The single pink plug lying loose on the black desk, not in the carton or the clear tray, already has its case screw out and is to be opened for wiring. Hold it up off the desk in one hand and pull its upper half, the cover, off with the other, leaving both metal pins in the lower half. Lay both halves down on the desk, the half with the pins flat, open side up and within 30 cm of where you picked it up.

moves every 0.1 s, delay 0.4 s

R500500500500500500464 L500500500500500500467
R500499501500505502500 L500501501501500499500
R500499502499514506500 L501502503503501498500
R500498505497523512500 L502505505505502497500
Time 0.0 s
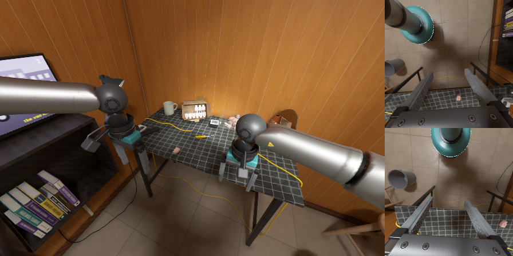C536 R538612318500600499409500542080e583550270 L455596323500600499409500541080e401519287

R500495508496530519500 L504507508508503496500
R499494510494535523500 L506510511511503495500
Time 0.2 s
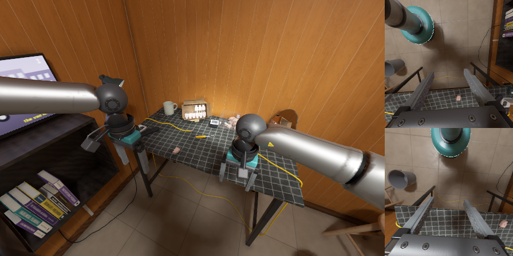C536 R538612318500600499410500543071e583550270 L455596323500600499409500541071e401519287

R499493511492538525500 L507511514513504494500
R499492513490540527500 L508512519514505493500
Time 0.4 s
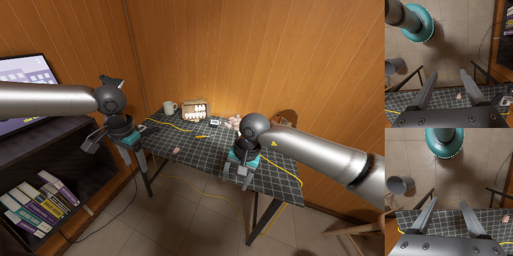C536 R537611319494600499416496554053e584551269 L455596324502600502409501542053e400521286

R500491514488542528500 L509511523515505492500
R500491514485542528500 L511510528514505492500
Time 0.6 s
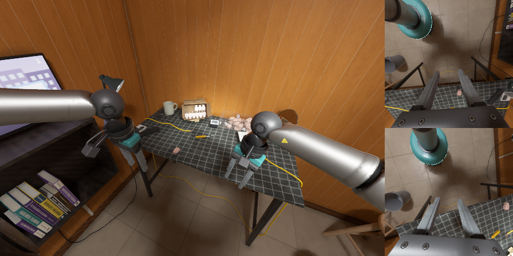C536 R538610321479598499433486573044e587553266 L457598326506599508410501544047e399524285

R499491515483541528500 L511508532513504493500
R499490516482541529500 L511507534510503494500
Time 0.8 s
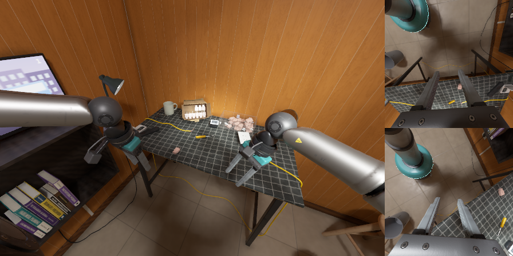C536 R537609323461592501460481590044e589556263 L458601329511598518412501547047e398521284

R499490516481541531500 L510504535508502495500
R499490516480540532500 L510502535506502497500
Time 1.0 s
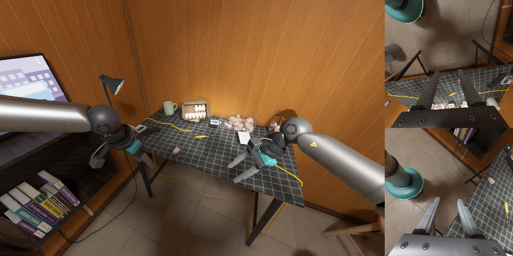C536 R537607326444582508493485599044e592560259 L460603334517594528414501551047e398520283

R499490517479538533500 L509500535504501498500
R499490518480536534500 L508499535
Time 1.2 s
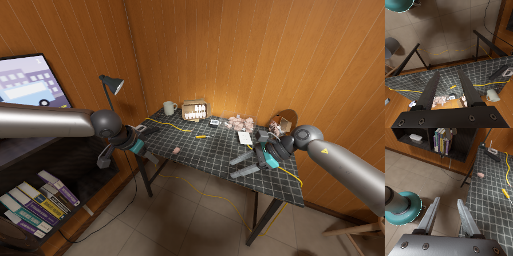C536 R537605330432571518525500597044e593563255 L462605342523591535415501553047e398524283

R500490518481535536500 L509498534
R499491518482534537500 L509498533
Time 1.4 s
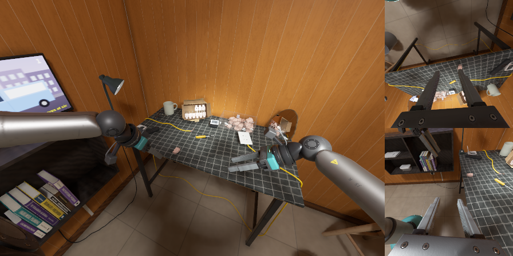C536 R537603333424557531550522584044e594568250 L465606349526588539416501555047e398533285

R499491517484533537500 L509498534
R499492515487528532500 L507498529
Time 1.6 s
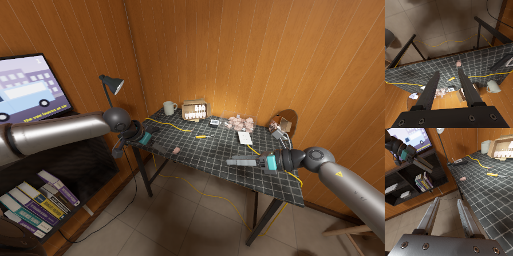C536 R537600337422544545562547562044e594572245 L467606357528587541417501556047e400544286

R499494511492520524500 L506498521
R499496509495515518500 L504499517
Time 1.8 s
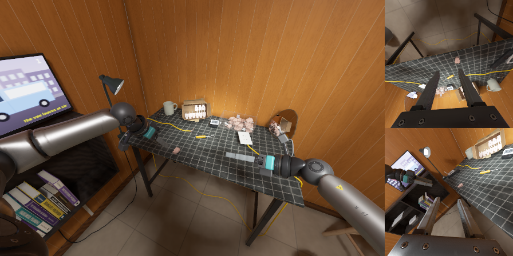C536 R537598341426531559560571538044e594577240 L469606364528587541417501556047e404553289

R497497508495514517500 L504499516
R497495509495516519500e515473518 L505499518
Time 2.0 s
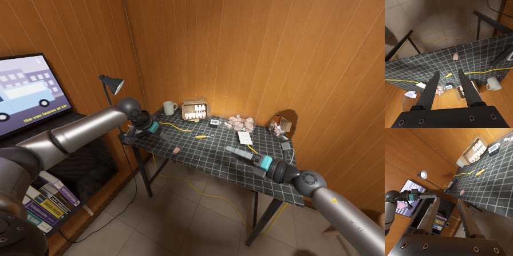C536 R536597344435520573545588517044e592580236 L471605371528587541417500556047e410559293

R498494512495521524500 L507498523
R500496514495525527500 L508498529
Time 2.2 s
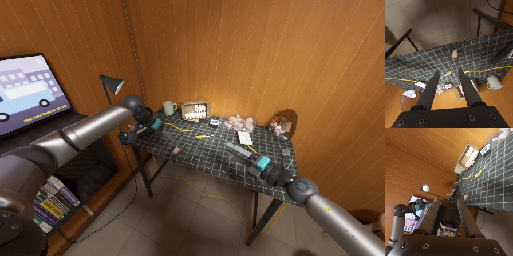C536 R536596346442514580532594507044e592582235 L472605375528587541417500556047e414561297

R497498514496527527500 L508498532
R496497513498528525500 L508498531500500499500
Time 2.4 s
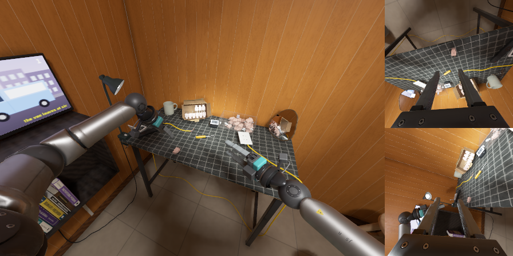C536 R535595348449510586520598501044e593580236 L473605379528587542417500556047e417562299

R495497512500528519500 L507498527
R496498510501525514500 L506499522
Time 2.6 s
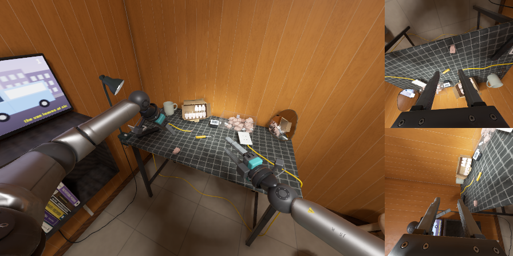C536 R535594351463505593501600495044e595575241 L474605384528587542417500556047e421563302

R497498507501518509500e465513513 L505499516
R498499504500512505500 L504499511
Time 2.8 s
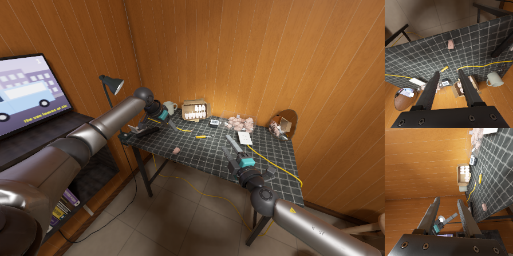C536 R534593354482502598480598495044e590579244 L476604391528587541417500556047e428563306

R499499502500506502500
R499500500500502501500
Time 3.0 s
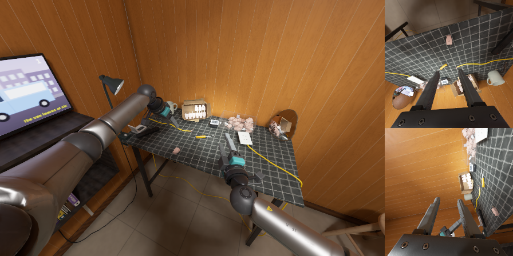C536 R532593356501500600468595500044e580585246 L478604397528587541417501556047e434562310

L499500500
hold
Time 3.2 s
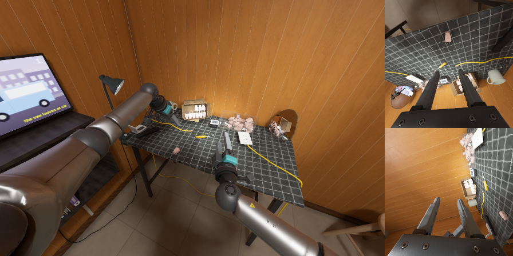C536 R532592357513500599462593505044e572588249 L479603400528587542417500556047e438560312

hold
R500503500e500503500 L500504500e501503501
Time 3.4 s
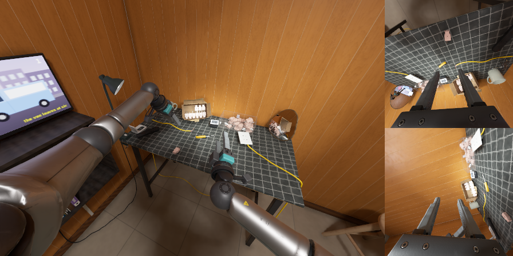C536 R532592358516500599462592506044e569589250 L479603401528586542417500556047e440560313

R500509500e500509500 L500509500e501508501
R500516500e500516500 L500516500e500515501
R500521501e500520500 L500521500e500520500
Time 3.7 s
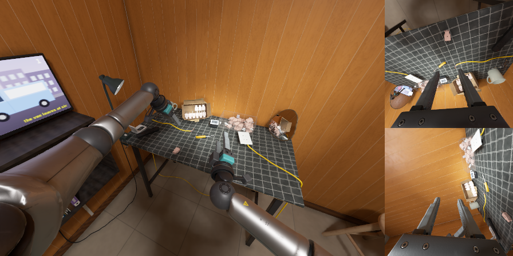C536 R532592358516500599461592506044e569589250 L479603401528586542417500556047e439560313

R500525500e499522500 L500525500e501522500
R500525500e499522500 L500524500e501522500
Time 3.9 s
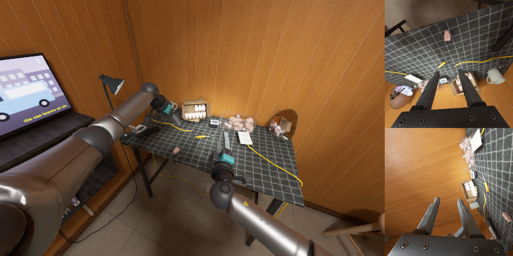C536 R532592358516500599461592506044e569589250 L479604401528586542417500555047e439560313

R500524500e499522500 L500524500e501522500
R500521500e500521500 L500522500e501521500
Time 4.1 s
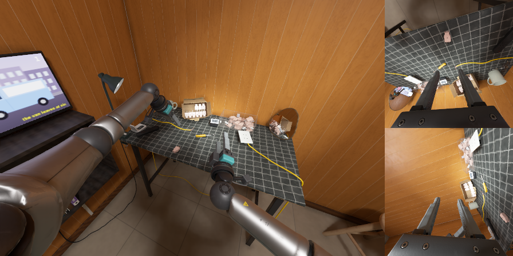C536 R532593358516500599461592506044e569589250 L479604401528586542417500556047e439560313

R500519500e500520500 L500520500e500520500
R500519500e500520500 L500519500e500519500
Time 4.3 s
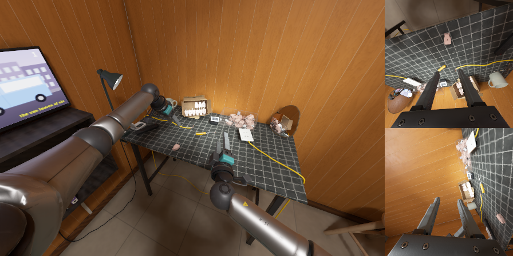C536 R532593358516500599461592506044e568589250 L479605401528586542417500555047e439560313

R500519500e500520500 L500519500e500519501
R500520500e500520501 L500520500e500520500
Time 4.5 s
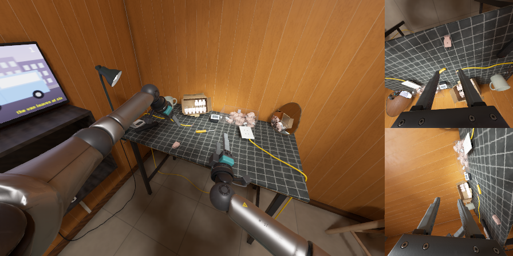C536 R532594358516500599461592506044e568589250 L479605401528586542417500556047e440560312

R500520500e500520501 L500520500e500520500
R501520500e500520500 L500520500e500520500
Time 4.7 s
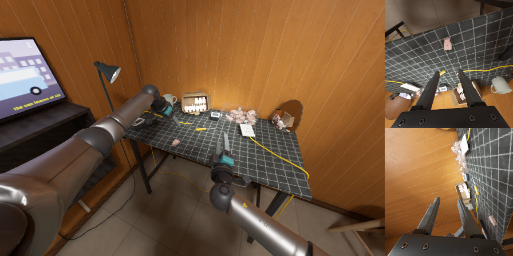C536 R532594358516500599461592506044e568589250 L479605401528586542417500556047e440560312

R501519500e500520500 L500519500e500519500
R500518500e500520501 L500518500e500519501
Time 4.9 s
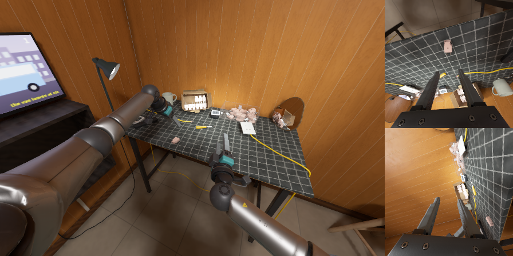C536 R532594358516500599461592506044e568589250 L479605401528586542417500556047e440560312

R500520500e500520501 L500519500e500520501
R500520500e500520501 L500520500e501520500
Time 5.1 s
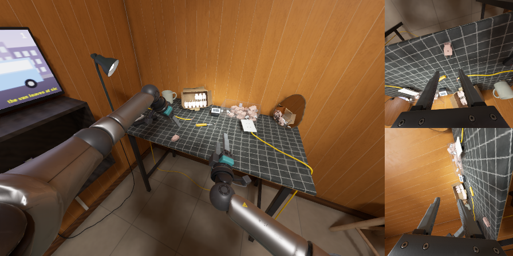C536 R532594358516500599461592506044e568589250 L479605401528586542417500555047e440560312

R500519500e500520500 L500519500e500520500
R500515500e501519501 L500516499e500518501
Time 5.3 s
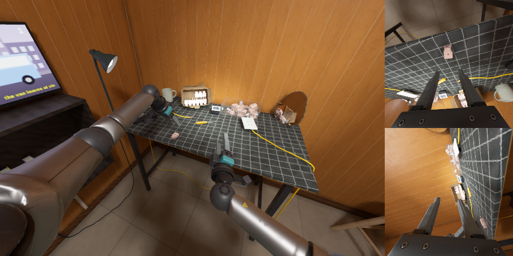C536 R532594358516500599461592506044e568589250 L479605401528586542417500555047e440560312

R500510500e501514501 L499510500e500513501
Re501506501 L499503500
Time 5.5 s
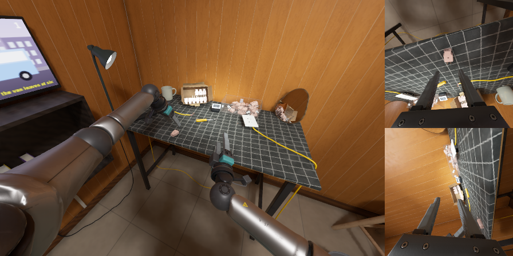C536 R532594358516500599461592506044e568589250 L479605401528586542417500555047e440560313

hold
hold
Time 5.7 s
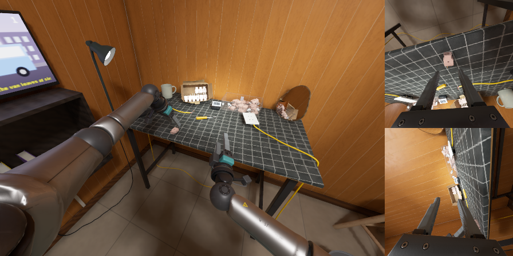C536 R532594358516500599461592506044e568589250 L479605401528586542417500555047e440560313

hold
L500504500
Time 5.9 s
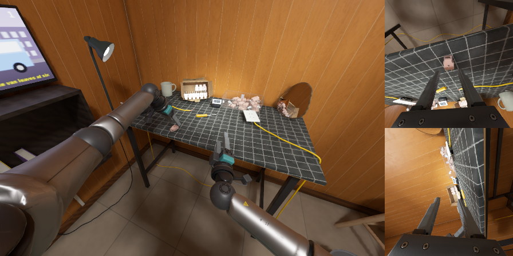C536 R532593358516500599461592506044e569589250 L479604401528586542417500555047e439560313

L500506499
L499509498
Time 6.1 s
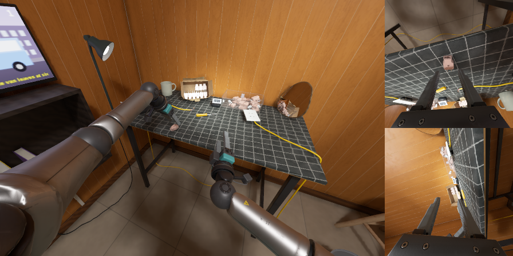C536 R532592358516500599461592506044e569589251 L479603401528586542417500555047e439560313

L498511498
L499510499
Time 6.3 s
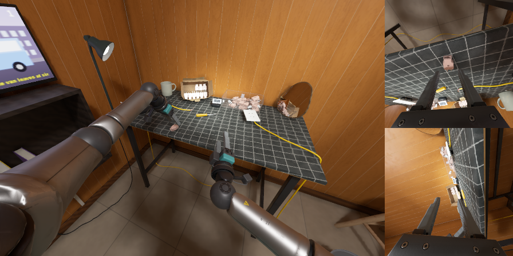C536 R532592358516500599461592506044e569589250 L479603401528586542417500555047e439560313

L500507500
L500504500
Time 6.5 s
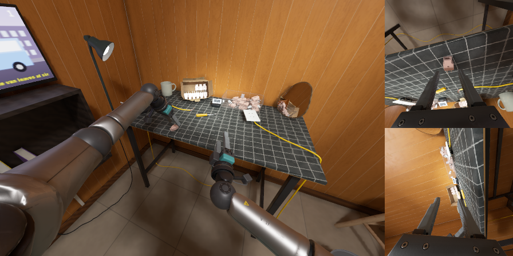C536 R532592358516500599461592506044e569589250 L479604401528586542417500556047e439560312

hold
hold
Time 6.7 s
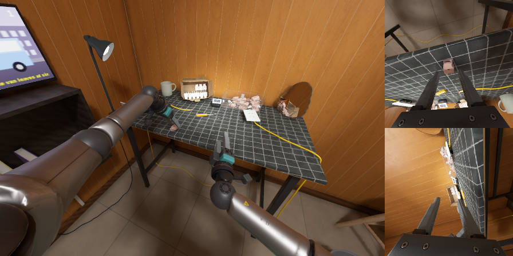C536 R532592358516500599461592506044e569589250 L478607400528586542417500556047e439561312

hold
L500501500500500500460
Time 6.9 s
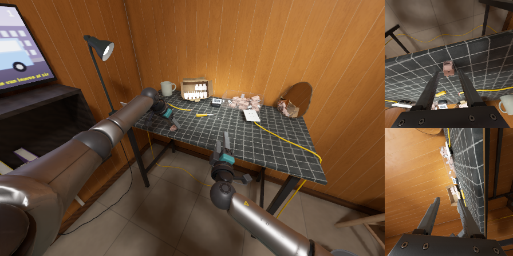C536 R532592358516500599461592506044e569589250 L478608400528586542417500556047e439562312

L500500500500500500460
L500500500500500500460
L500500500500500500464
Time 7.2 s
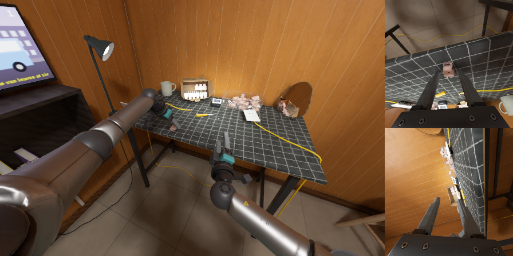C536 R532592358516500599461592506044e569589250 L478609400528586542417500556047e439562312

hold
hold
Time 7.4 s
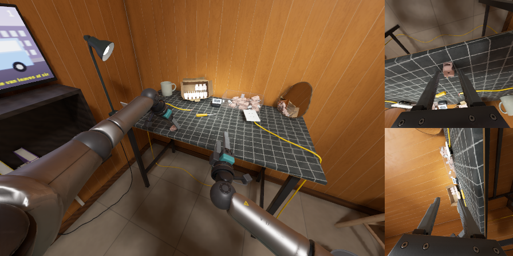C536 R532592358516500599461592506044e569589250 L478609400528586542417500555041e439562311

R500500501501500502500 L500496500
R500501502501500505500 L501488501500499500500
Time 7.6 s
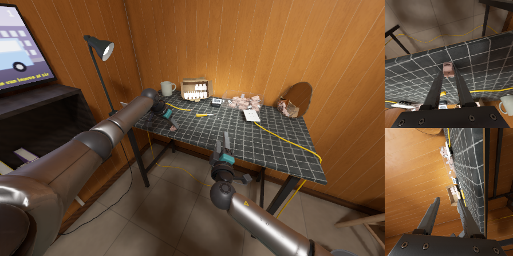C536 R532592358516500599461592506044e569589250 L478609400528586542417500556028e439562311

R501502504501500510500 L507479500500496500500
R501502506502500516500 L517473497500493500500
R501502507503500520500 L529476492499492501500
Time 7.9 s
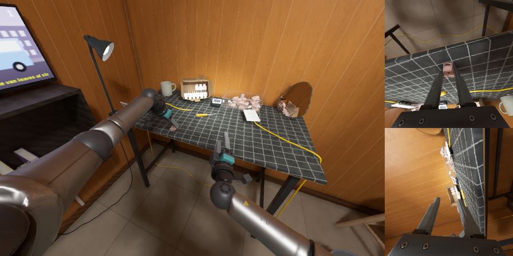C536 R532592358516500599461592506044e569589250 L478609400528586542417500556027e439562312

R501502508504500523500 L538485488499492501500
R502503509504500524500 L544491485500491500500
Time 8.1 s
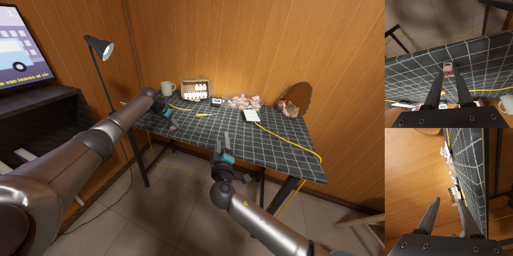C536 R532592358516500599458591507044e568589250 L478607400528586542417500555027e439561312

R502502509504500524500e492502502 L545494483500491499500
R502502509504500524500 L545494483500491499500
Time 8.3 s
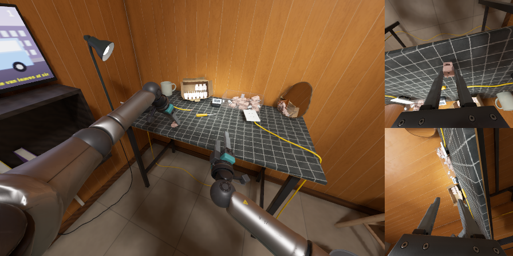C536 R532593359516500599449585508044e567590250 L482601400526586544414500551027e440560313

R501502509504500525500 L545495484500492500500
R501503509504499525500 L545494484500492500500
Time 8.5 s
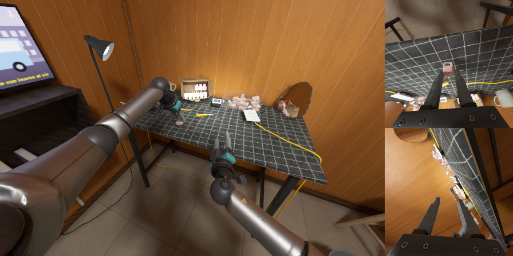C536 R532593361516500599435575511044e565591250 L490597397522587544411500546027e443560314

R501502509504499524500 L545495483499491500500
R502503509503500523500 L544495484499491500500
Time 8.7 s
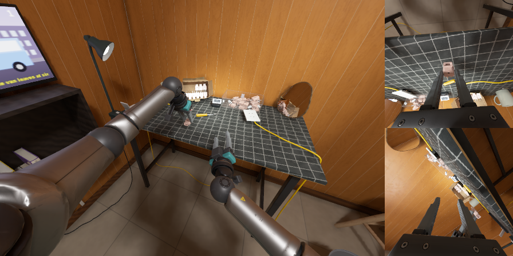C536 R533594363516500599423562513044e563591250 L499596394520587546408500540027e448561314

R501503508503500522500 L542495484500492500500
R501502506503500518500 L536495486500493500500
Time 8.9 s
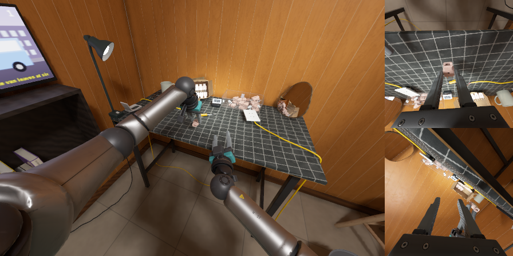C536 R533594365517500599413546515044e561592250 L509595390517586547406500534027e454562315

R501501504502500513500e497499502 L527497490500495500500
R501501503501500508500 L515498494500497500500
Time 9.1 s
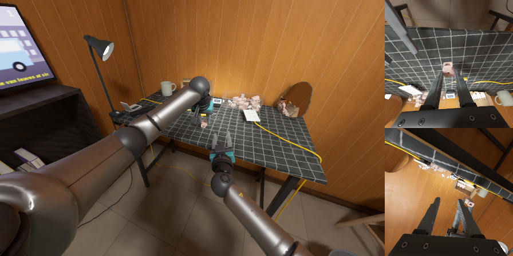C536 R533595367516500599406530515044e559592250 L519593386514587548404500528027e462562316

L506499498
hold
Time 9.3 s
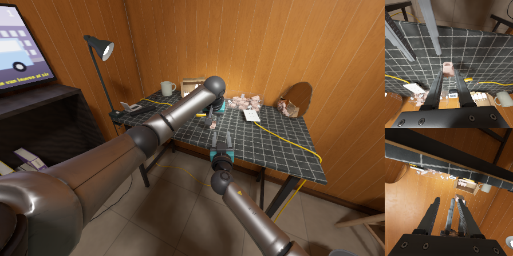C536 R533595369516500599402513516044e556593251 L528592383511587549402500522027e470561315

L500500500
hold
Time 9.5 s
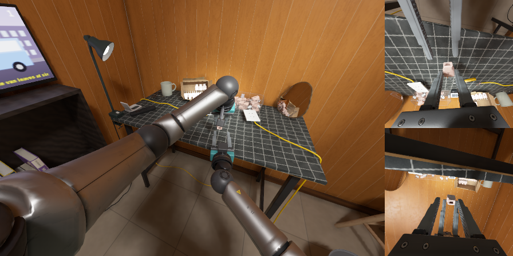C536 R534596370516500599401503516044e555593251 L534591381509587549402500517027e476560315

R500500501
R501499504
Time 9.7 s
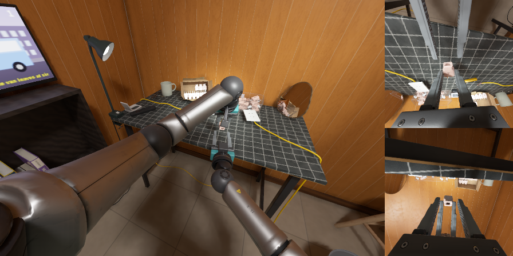C536 R534596370516500599401500516044e555593251 L536591380508587549401500516027e477559315

R502498509
R503498514
R503498516
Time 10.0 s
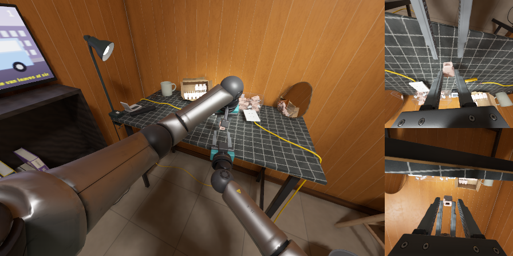C536 R534596370516500599401500516044e555593251 L536591380508587549401500516027e477559315

R503499517
R502500515
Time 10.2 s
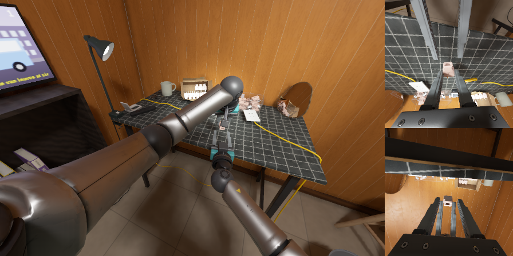C536 R534596371516500599401500516044e555592252 L536591380508587549401500516027e477559315

R501500511
R501500506
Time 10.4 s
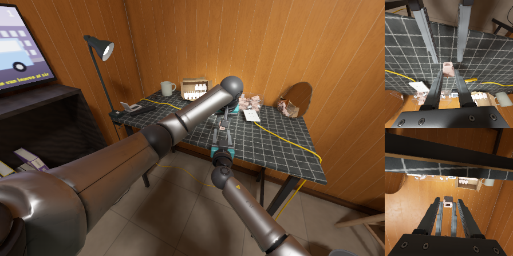C536 R535595374516500599401500516044e554591254 L536591380508587549401500516027e477559315

hold
hold
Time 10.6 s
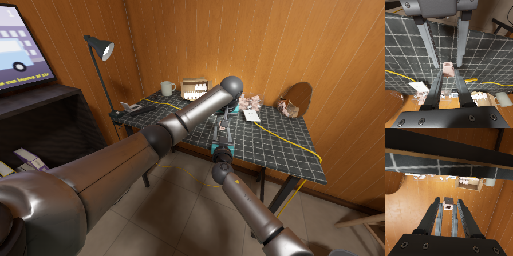C536 R535595377516500599401500516044e553589257 L535591380508587549401500516027e477559315

hold
R500501500500500500460
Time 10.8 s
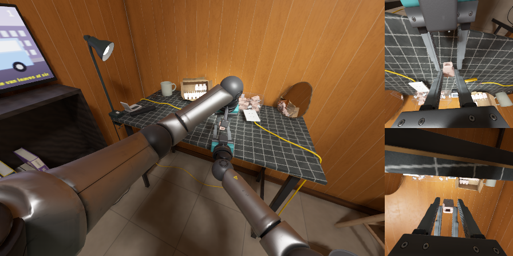C536 R536595380516500599401500516044e552587259 L535591380508587549401500516027e477559315

R500501500500500500460
R499500500500500500460
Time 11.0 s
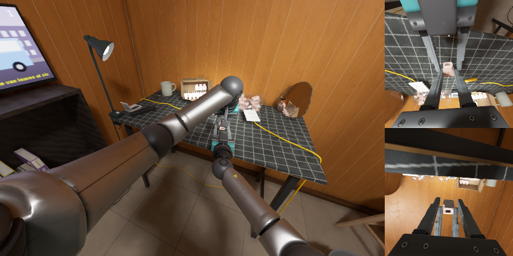C536 R536595381516500599401500516044e552587260 L535591380508587549401500516027e477559315

R499499500500500500467
hold
hold
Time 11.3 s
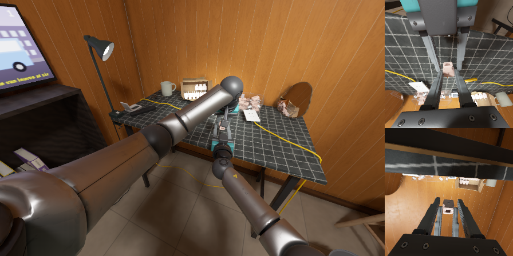C536 R536595381516500599401500516042e552587260 L536591380508587549401500516027e477559315

L500499500
R500500500 L500496500
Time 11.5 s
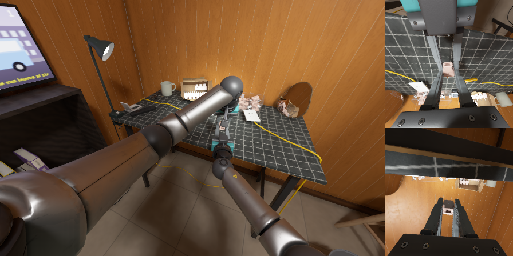C536 R536595381516500599401500516028e552587260 L535591380508587549401500516027e477559315

L500493500
L501491500
L501489500
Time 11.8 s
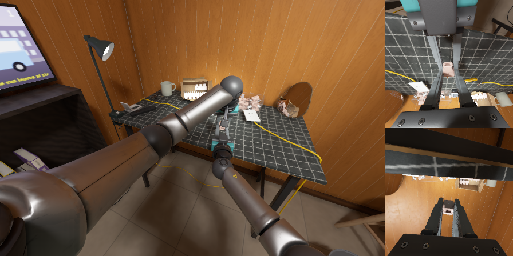C536 R536595381516500599401500516027e551587260 L535591380508587549401500516027e477559315

L501486500
L496485502500502499500e494491505
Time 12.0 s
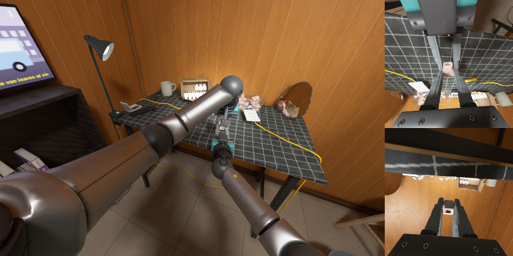C536 R536594381516500599401500516027e551587260 L535591380508587549401500516027e477559315

L486493506500505500500
L475497512500509500500
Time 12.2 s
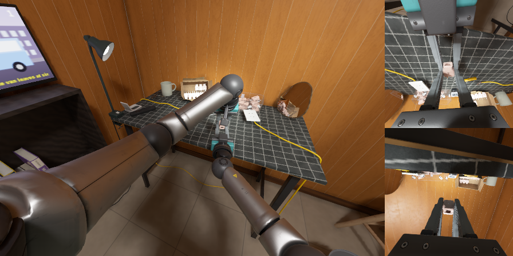C536 R536594381516499599401500516027e552587260 L535590380508587549401500516027e477559315

L468501516500512500500
L463505518500513500500
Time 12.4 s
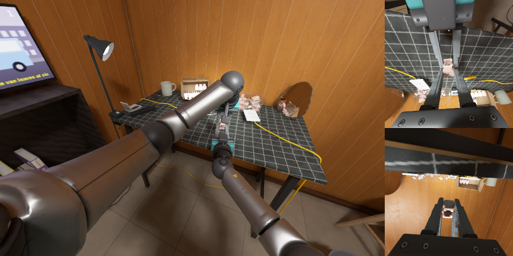C536 R536595381516500599401500516027e551587260 L536586380509586550401500517027e478557315

L463508518500514500500
L469517515500512500500
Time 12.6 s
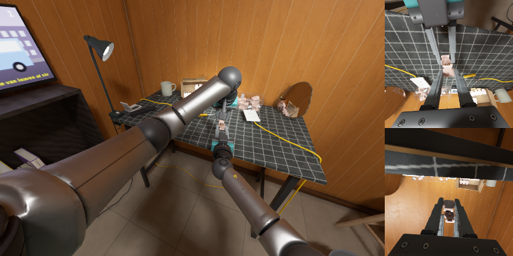C536 R536595381516500599401500516027e551587260 L533585382510586549402500520027e475556316

L479529510500509500500
L490538505500506501500
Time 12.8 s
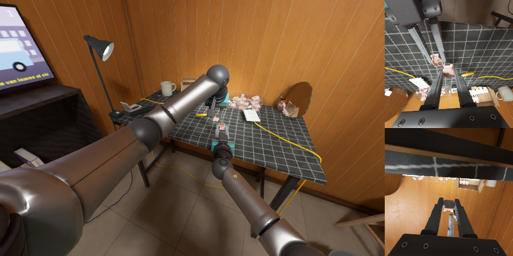C536 R536595381516500599401500516027e551587260 L526585385514587548404500528027e468557317

L497541502501504501500
L500537501501503500500
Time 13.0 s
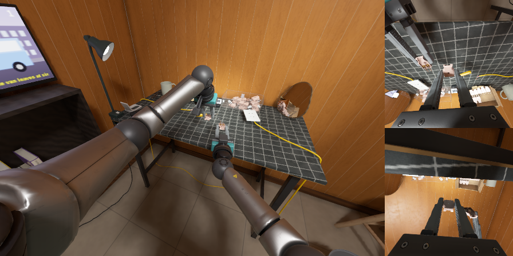C536 R536595381516500599401500516027e552587260 L518586389519587546407500538027e461557317

L500529500
L500519500500501500500
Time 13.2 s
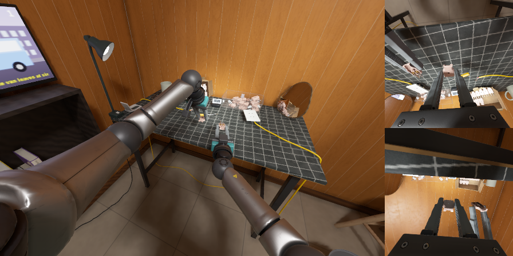C536 R536595381516500599401500516027e552587260 L513592391523587544410501544027e457559316

L500513500
L501507500
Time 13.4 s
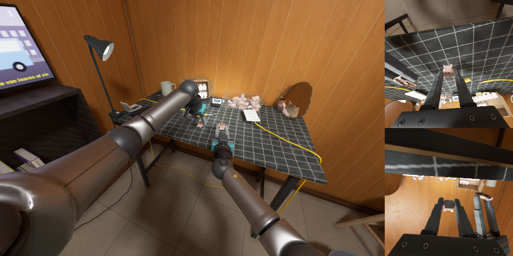C536 R536595381516500599401500516027e551587260 L513601391523587544412500547027e456563315

hold
L500501500
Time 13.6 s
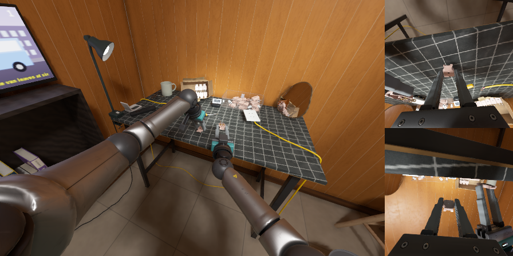C536 R536595381516500599401500516027e552587260 L513607391524586544413500549027e456565313

hold
hold
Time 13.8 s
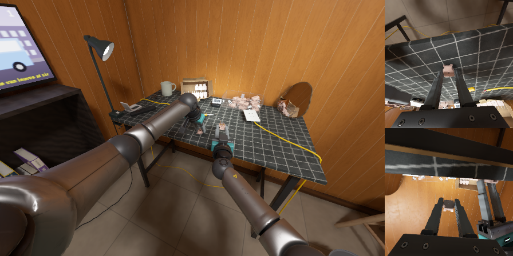C536 R536595381516500599401500516027e552587260 L512610392524586544413500549027e456566313

L500501500500500500514
hold
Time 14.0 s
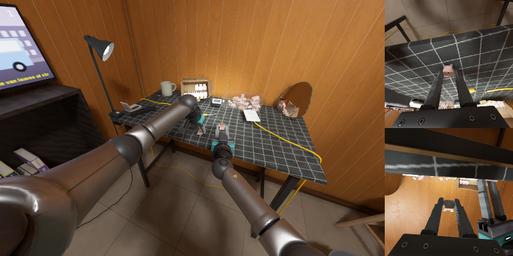C536 R536595381516500599401500516027e552587260 L513611391524586544413500549027e456567313

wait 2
L500495500
L500488500500499500500
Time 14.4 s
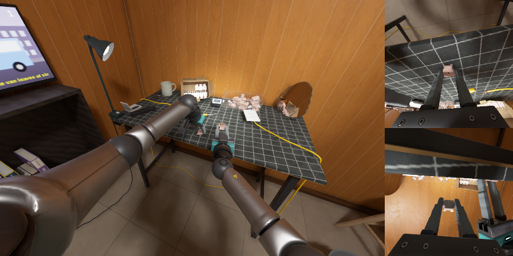C536 R536595381516500599401500516027e552587260 L513611391524587544413500549030e456567313

L500475500500497500500
L499464500500495500500
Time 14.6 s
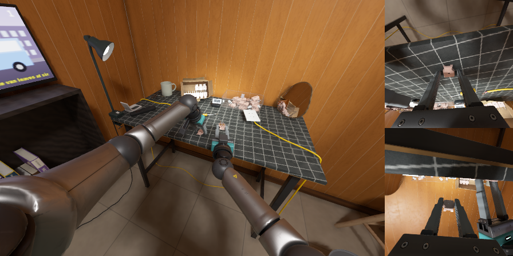C536 R536595381516500599401500516027e551587260 L513611391524587544413500549041e456567313

L500455500500492500500
L504453499499491500500
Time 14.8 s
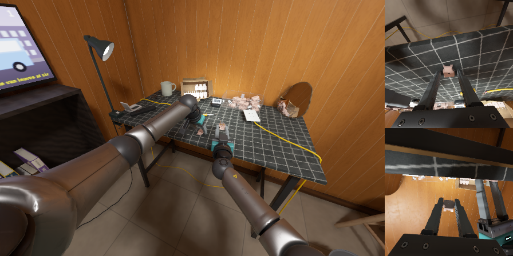C536 R536595381516500599401500516027e552587260 L513610391524587544413500549041e456567313

L516461496499490500500
L532478492500488500500
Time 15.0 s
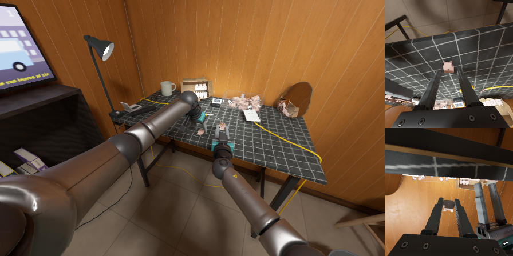C536 R536595381516500599401500516027e552587260 L513606391524587544412500548041e456565314

L544493489500487500500e538489502
L547500488500488500500
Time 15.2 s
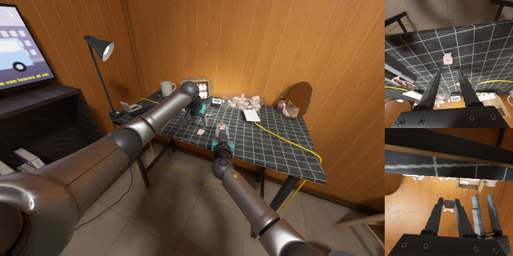C536 R536595381516500599401500516027e552587260 L512596391521586546409500542041e457562315

L538507489500490500500
L525516490500494500500
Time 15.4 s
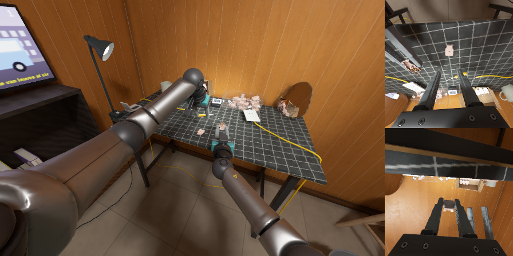C536 R536595381516500599401500516027e552587260 L515587391518587546407500536041e461558317

L512520493500497500500
L503517496
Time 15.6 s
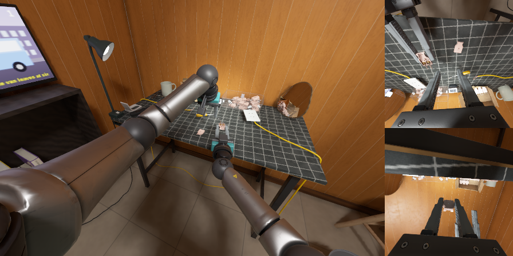C536 R536595381516500599401500516027e551587260 L525585389513587548404500527041e469555318

R500500500 L501510498
hold
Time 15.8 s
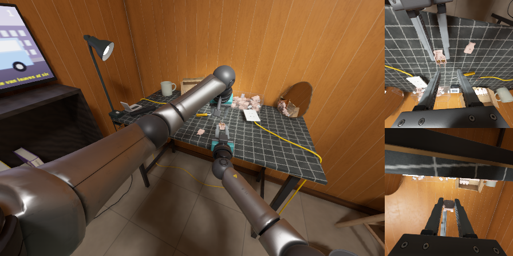C536 R536595381516500599401500516027e551587260 L533586386509587549402500519041e477554317

hold
hold
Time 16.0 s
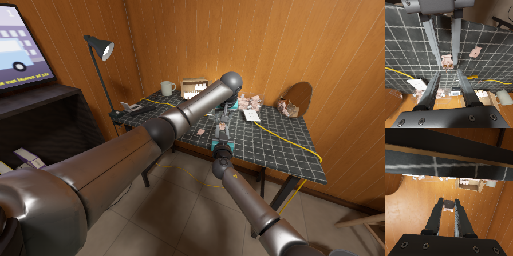C536 R536595381516500599401500516027e552587260 L536590384508587549401500516041e479556315

L499500500500500500460
hold
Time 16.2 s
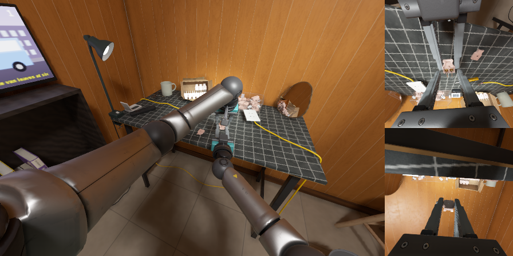C536 R536595381516500599401500516027e552587260 L536593384508587549401500516041e479557315

L500500500
hold
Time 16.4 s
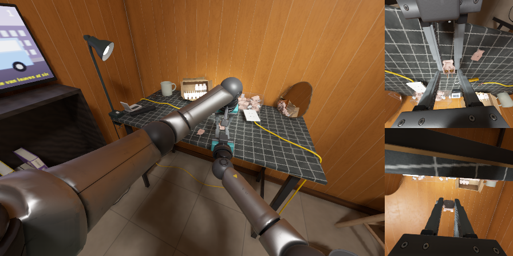C536 R536595381516500599401500516027e552587260 L536593384508587549401500516041e479557315

hold
hold
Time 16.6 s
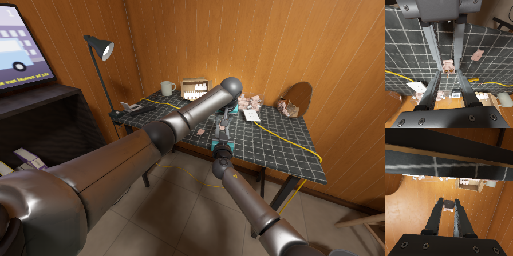C536 R536595381516500599401500516027e552587260 L536593384508587549401500516035e479557315

R499500500500500500519
hold
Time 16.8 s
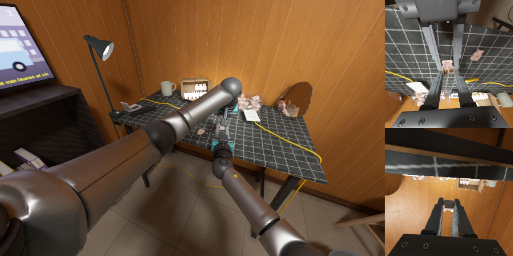C536 R536595381516500599401500516027e552587260 L536593384508587549401500516027e479557315

hold
hold
R500501497
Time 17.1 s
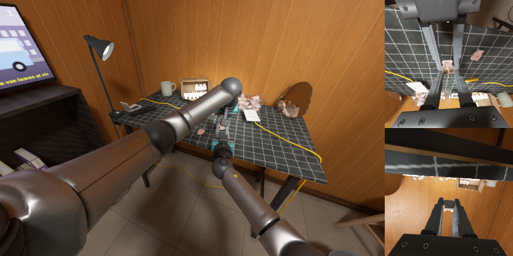C536 R536595381516500599401500516027e552587260 L536593384508587549401500516027e479557315

R499502491
R498505482 L500504500
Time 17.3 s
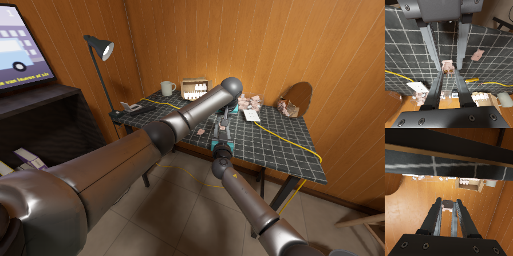C536 R536595381516500599401500516042e551587260 L536593384508587549401500516027e479557315

R497508474 L500510500
R495510466e510516473 L499520500
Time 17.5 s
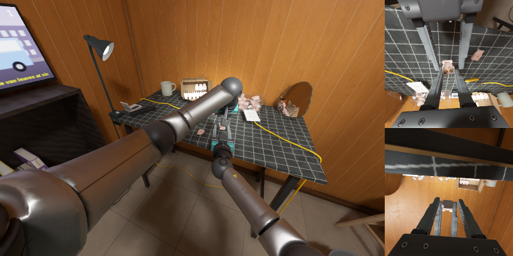C536 R536595381516500599401500516046e551587260 L536593384508587549401500516027e479557315

R494511462e511516470 L499529500
R494512461 L499532500
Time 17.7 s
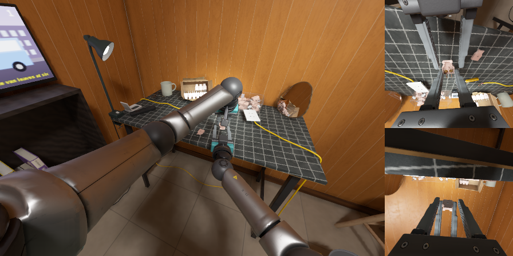C536 R535595379516500599401500516046e552588258 L536593384508587549401500516027e479557315

R494511464 L500528500
R496508470 L500520500
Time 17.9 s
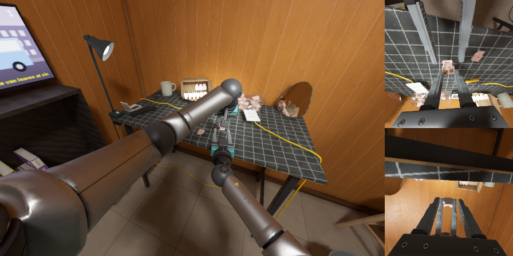C536 R535597374516501599401500516046e553591254 L536595384508587549401500516027e479558315

R497506479 L500513500
R498504488 L500507500
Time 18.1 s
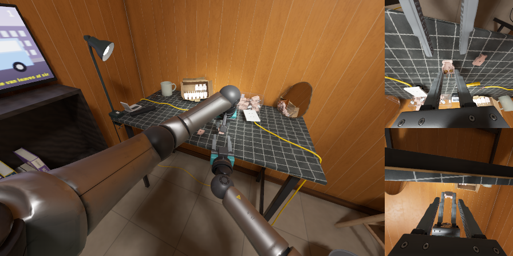C536 R533599365516501599401500516046e556595247 L536601384508587549401500516027e479561314

R499501495
hold
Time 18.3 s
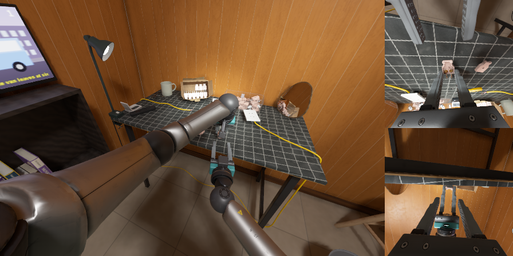C536 R532602357516501599401500516046e557598241 L536607384508587549401500516027e479563313

hold
L500501500499500500519
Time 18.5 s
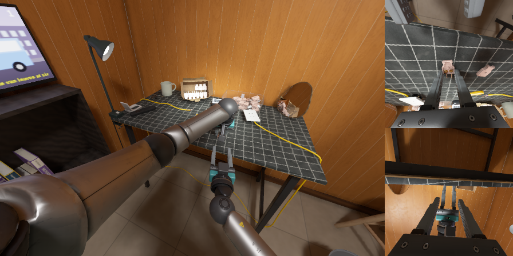C536 R531603352516501599401500516046e557600236 L536610384508587549401500517027e479564312

hold
hold
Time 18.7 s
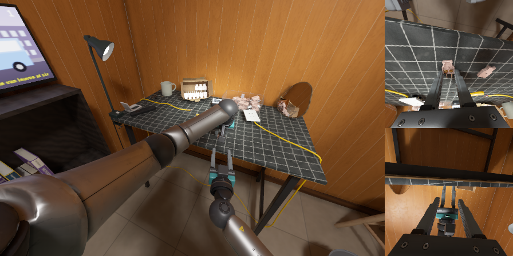C536 R531604351516501599401500516046e558600235 L536611384508586550401500517027e479564312

hold
L498500501
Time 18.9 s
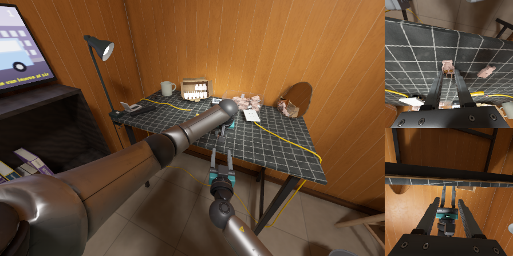C536 R531604351516500599401500516046e558600235 L536611384508586550401500517027e479564312

L498493499
L498483497
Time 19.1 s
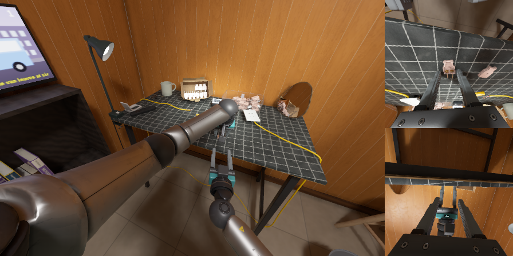C536 R531603351516500599401500516046e557600235 L536611384508587549401500517044e479564312

L497468492
L495458488
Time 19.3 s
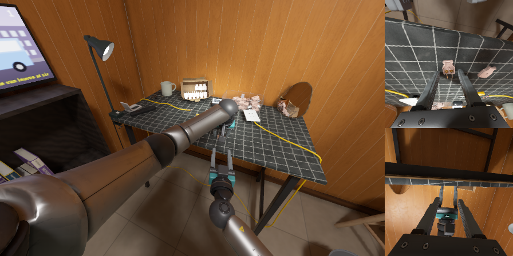C536 R531603351516500599401500516046e558600235 L536611384508587549401500517046e479564312

L493455485
L493458484
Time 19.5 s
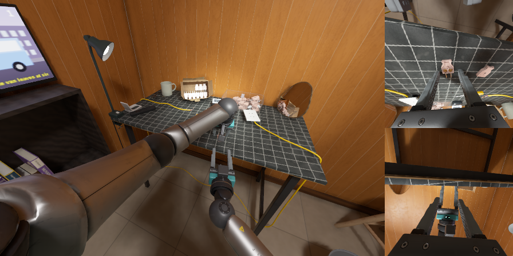C536 R531603351516500599401500516046e558600235 L536609383508587549401500516046e479564312

L494467487
L496477491
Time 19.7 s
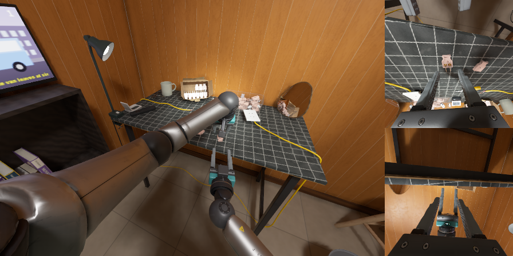C536 R531603351516500599401500516046e558600235 L535601381508587549401500517046e477563313

L498489495
hold
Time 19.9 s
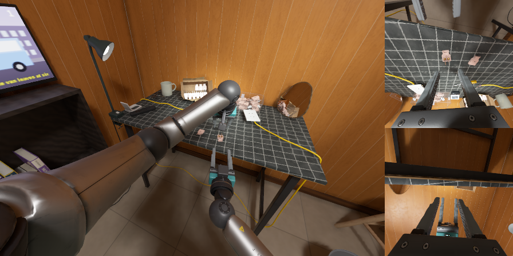C536 R531603351516500599401500516046e558600235 L533592378508587549401500517046e475561314

hold
hold
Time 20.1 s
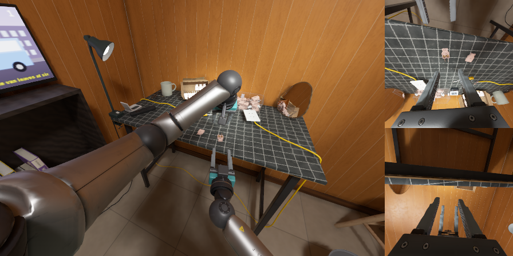C536 R531603351516500599401500516046e558600235 L532585376508587549401500517046e474560315

L500500500501500500500
hold
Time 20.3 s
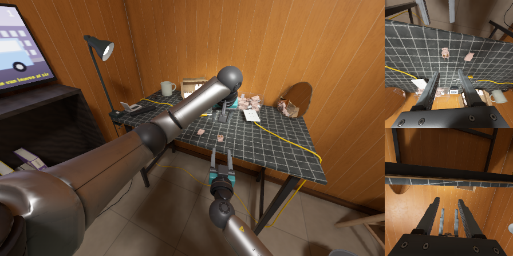C536 R531603351516500599401500516046e558600235 L532583375508587549401500516046e473559316

hold
hold
hold
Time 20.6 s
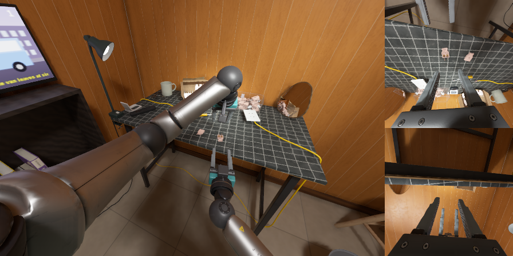C536 R531603351516500599401500516046e558600235 L532583375508587549401500516046e473559316

hold
hold
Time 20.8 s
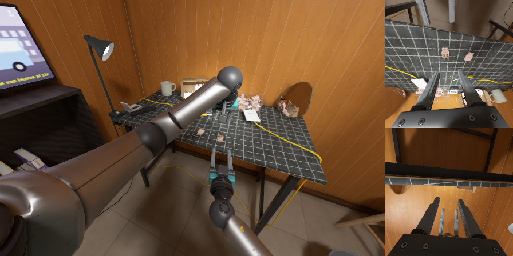C536 R531603351516500599401500516046e558600235 L532583375508586550401500516046e473559316

hold
hold
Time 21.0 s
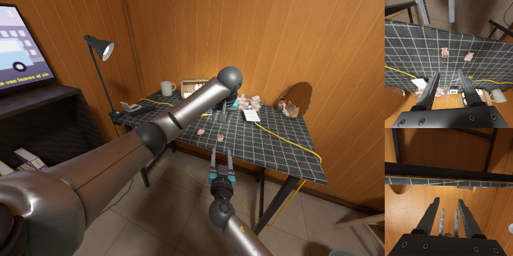C536 R531603351516500599401500516046e558600235 L532583375508586550401500516046e473559315

hold
hold
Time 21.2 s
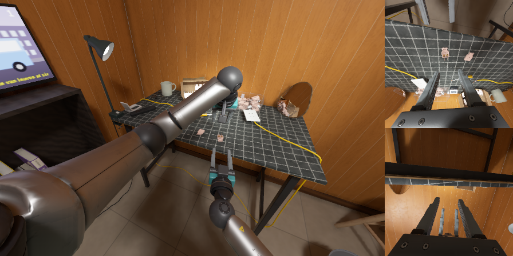C536 R531603351516500599401500516046e558600235 L532583375508586550401500516046e473559315

hold
hold
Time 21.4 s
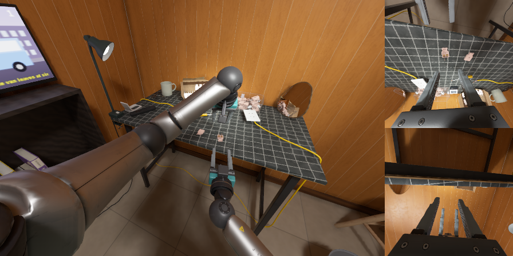C536 R531603351516500599401500516046e558600235 L532583375508586550401500516046e473559315

hold
hold
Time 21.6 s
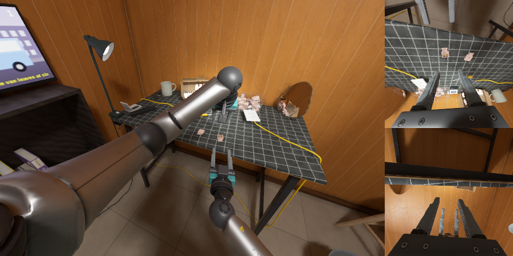C536 R531603351516500599401500516046e558600235 L532583375508586550401500516046e473559315

done
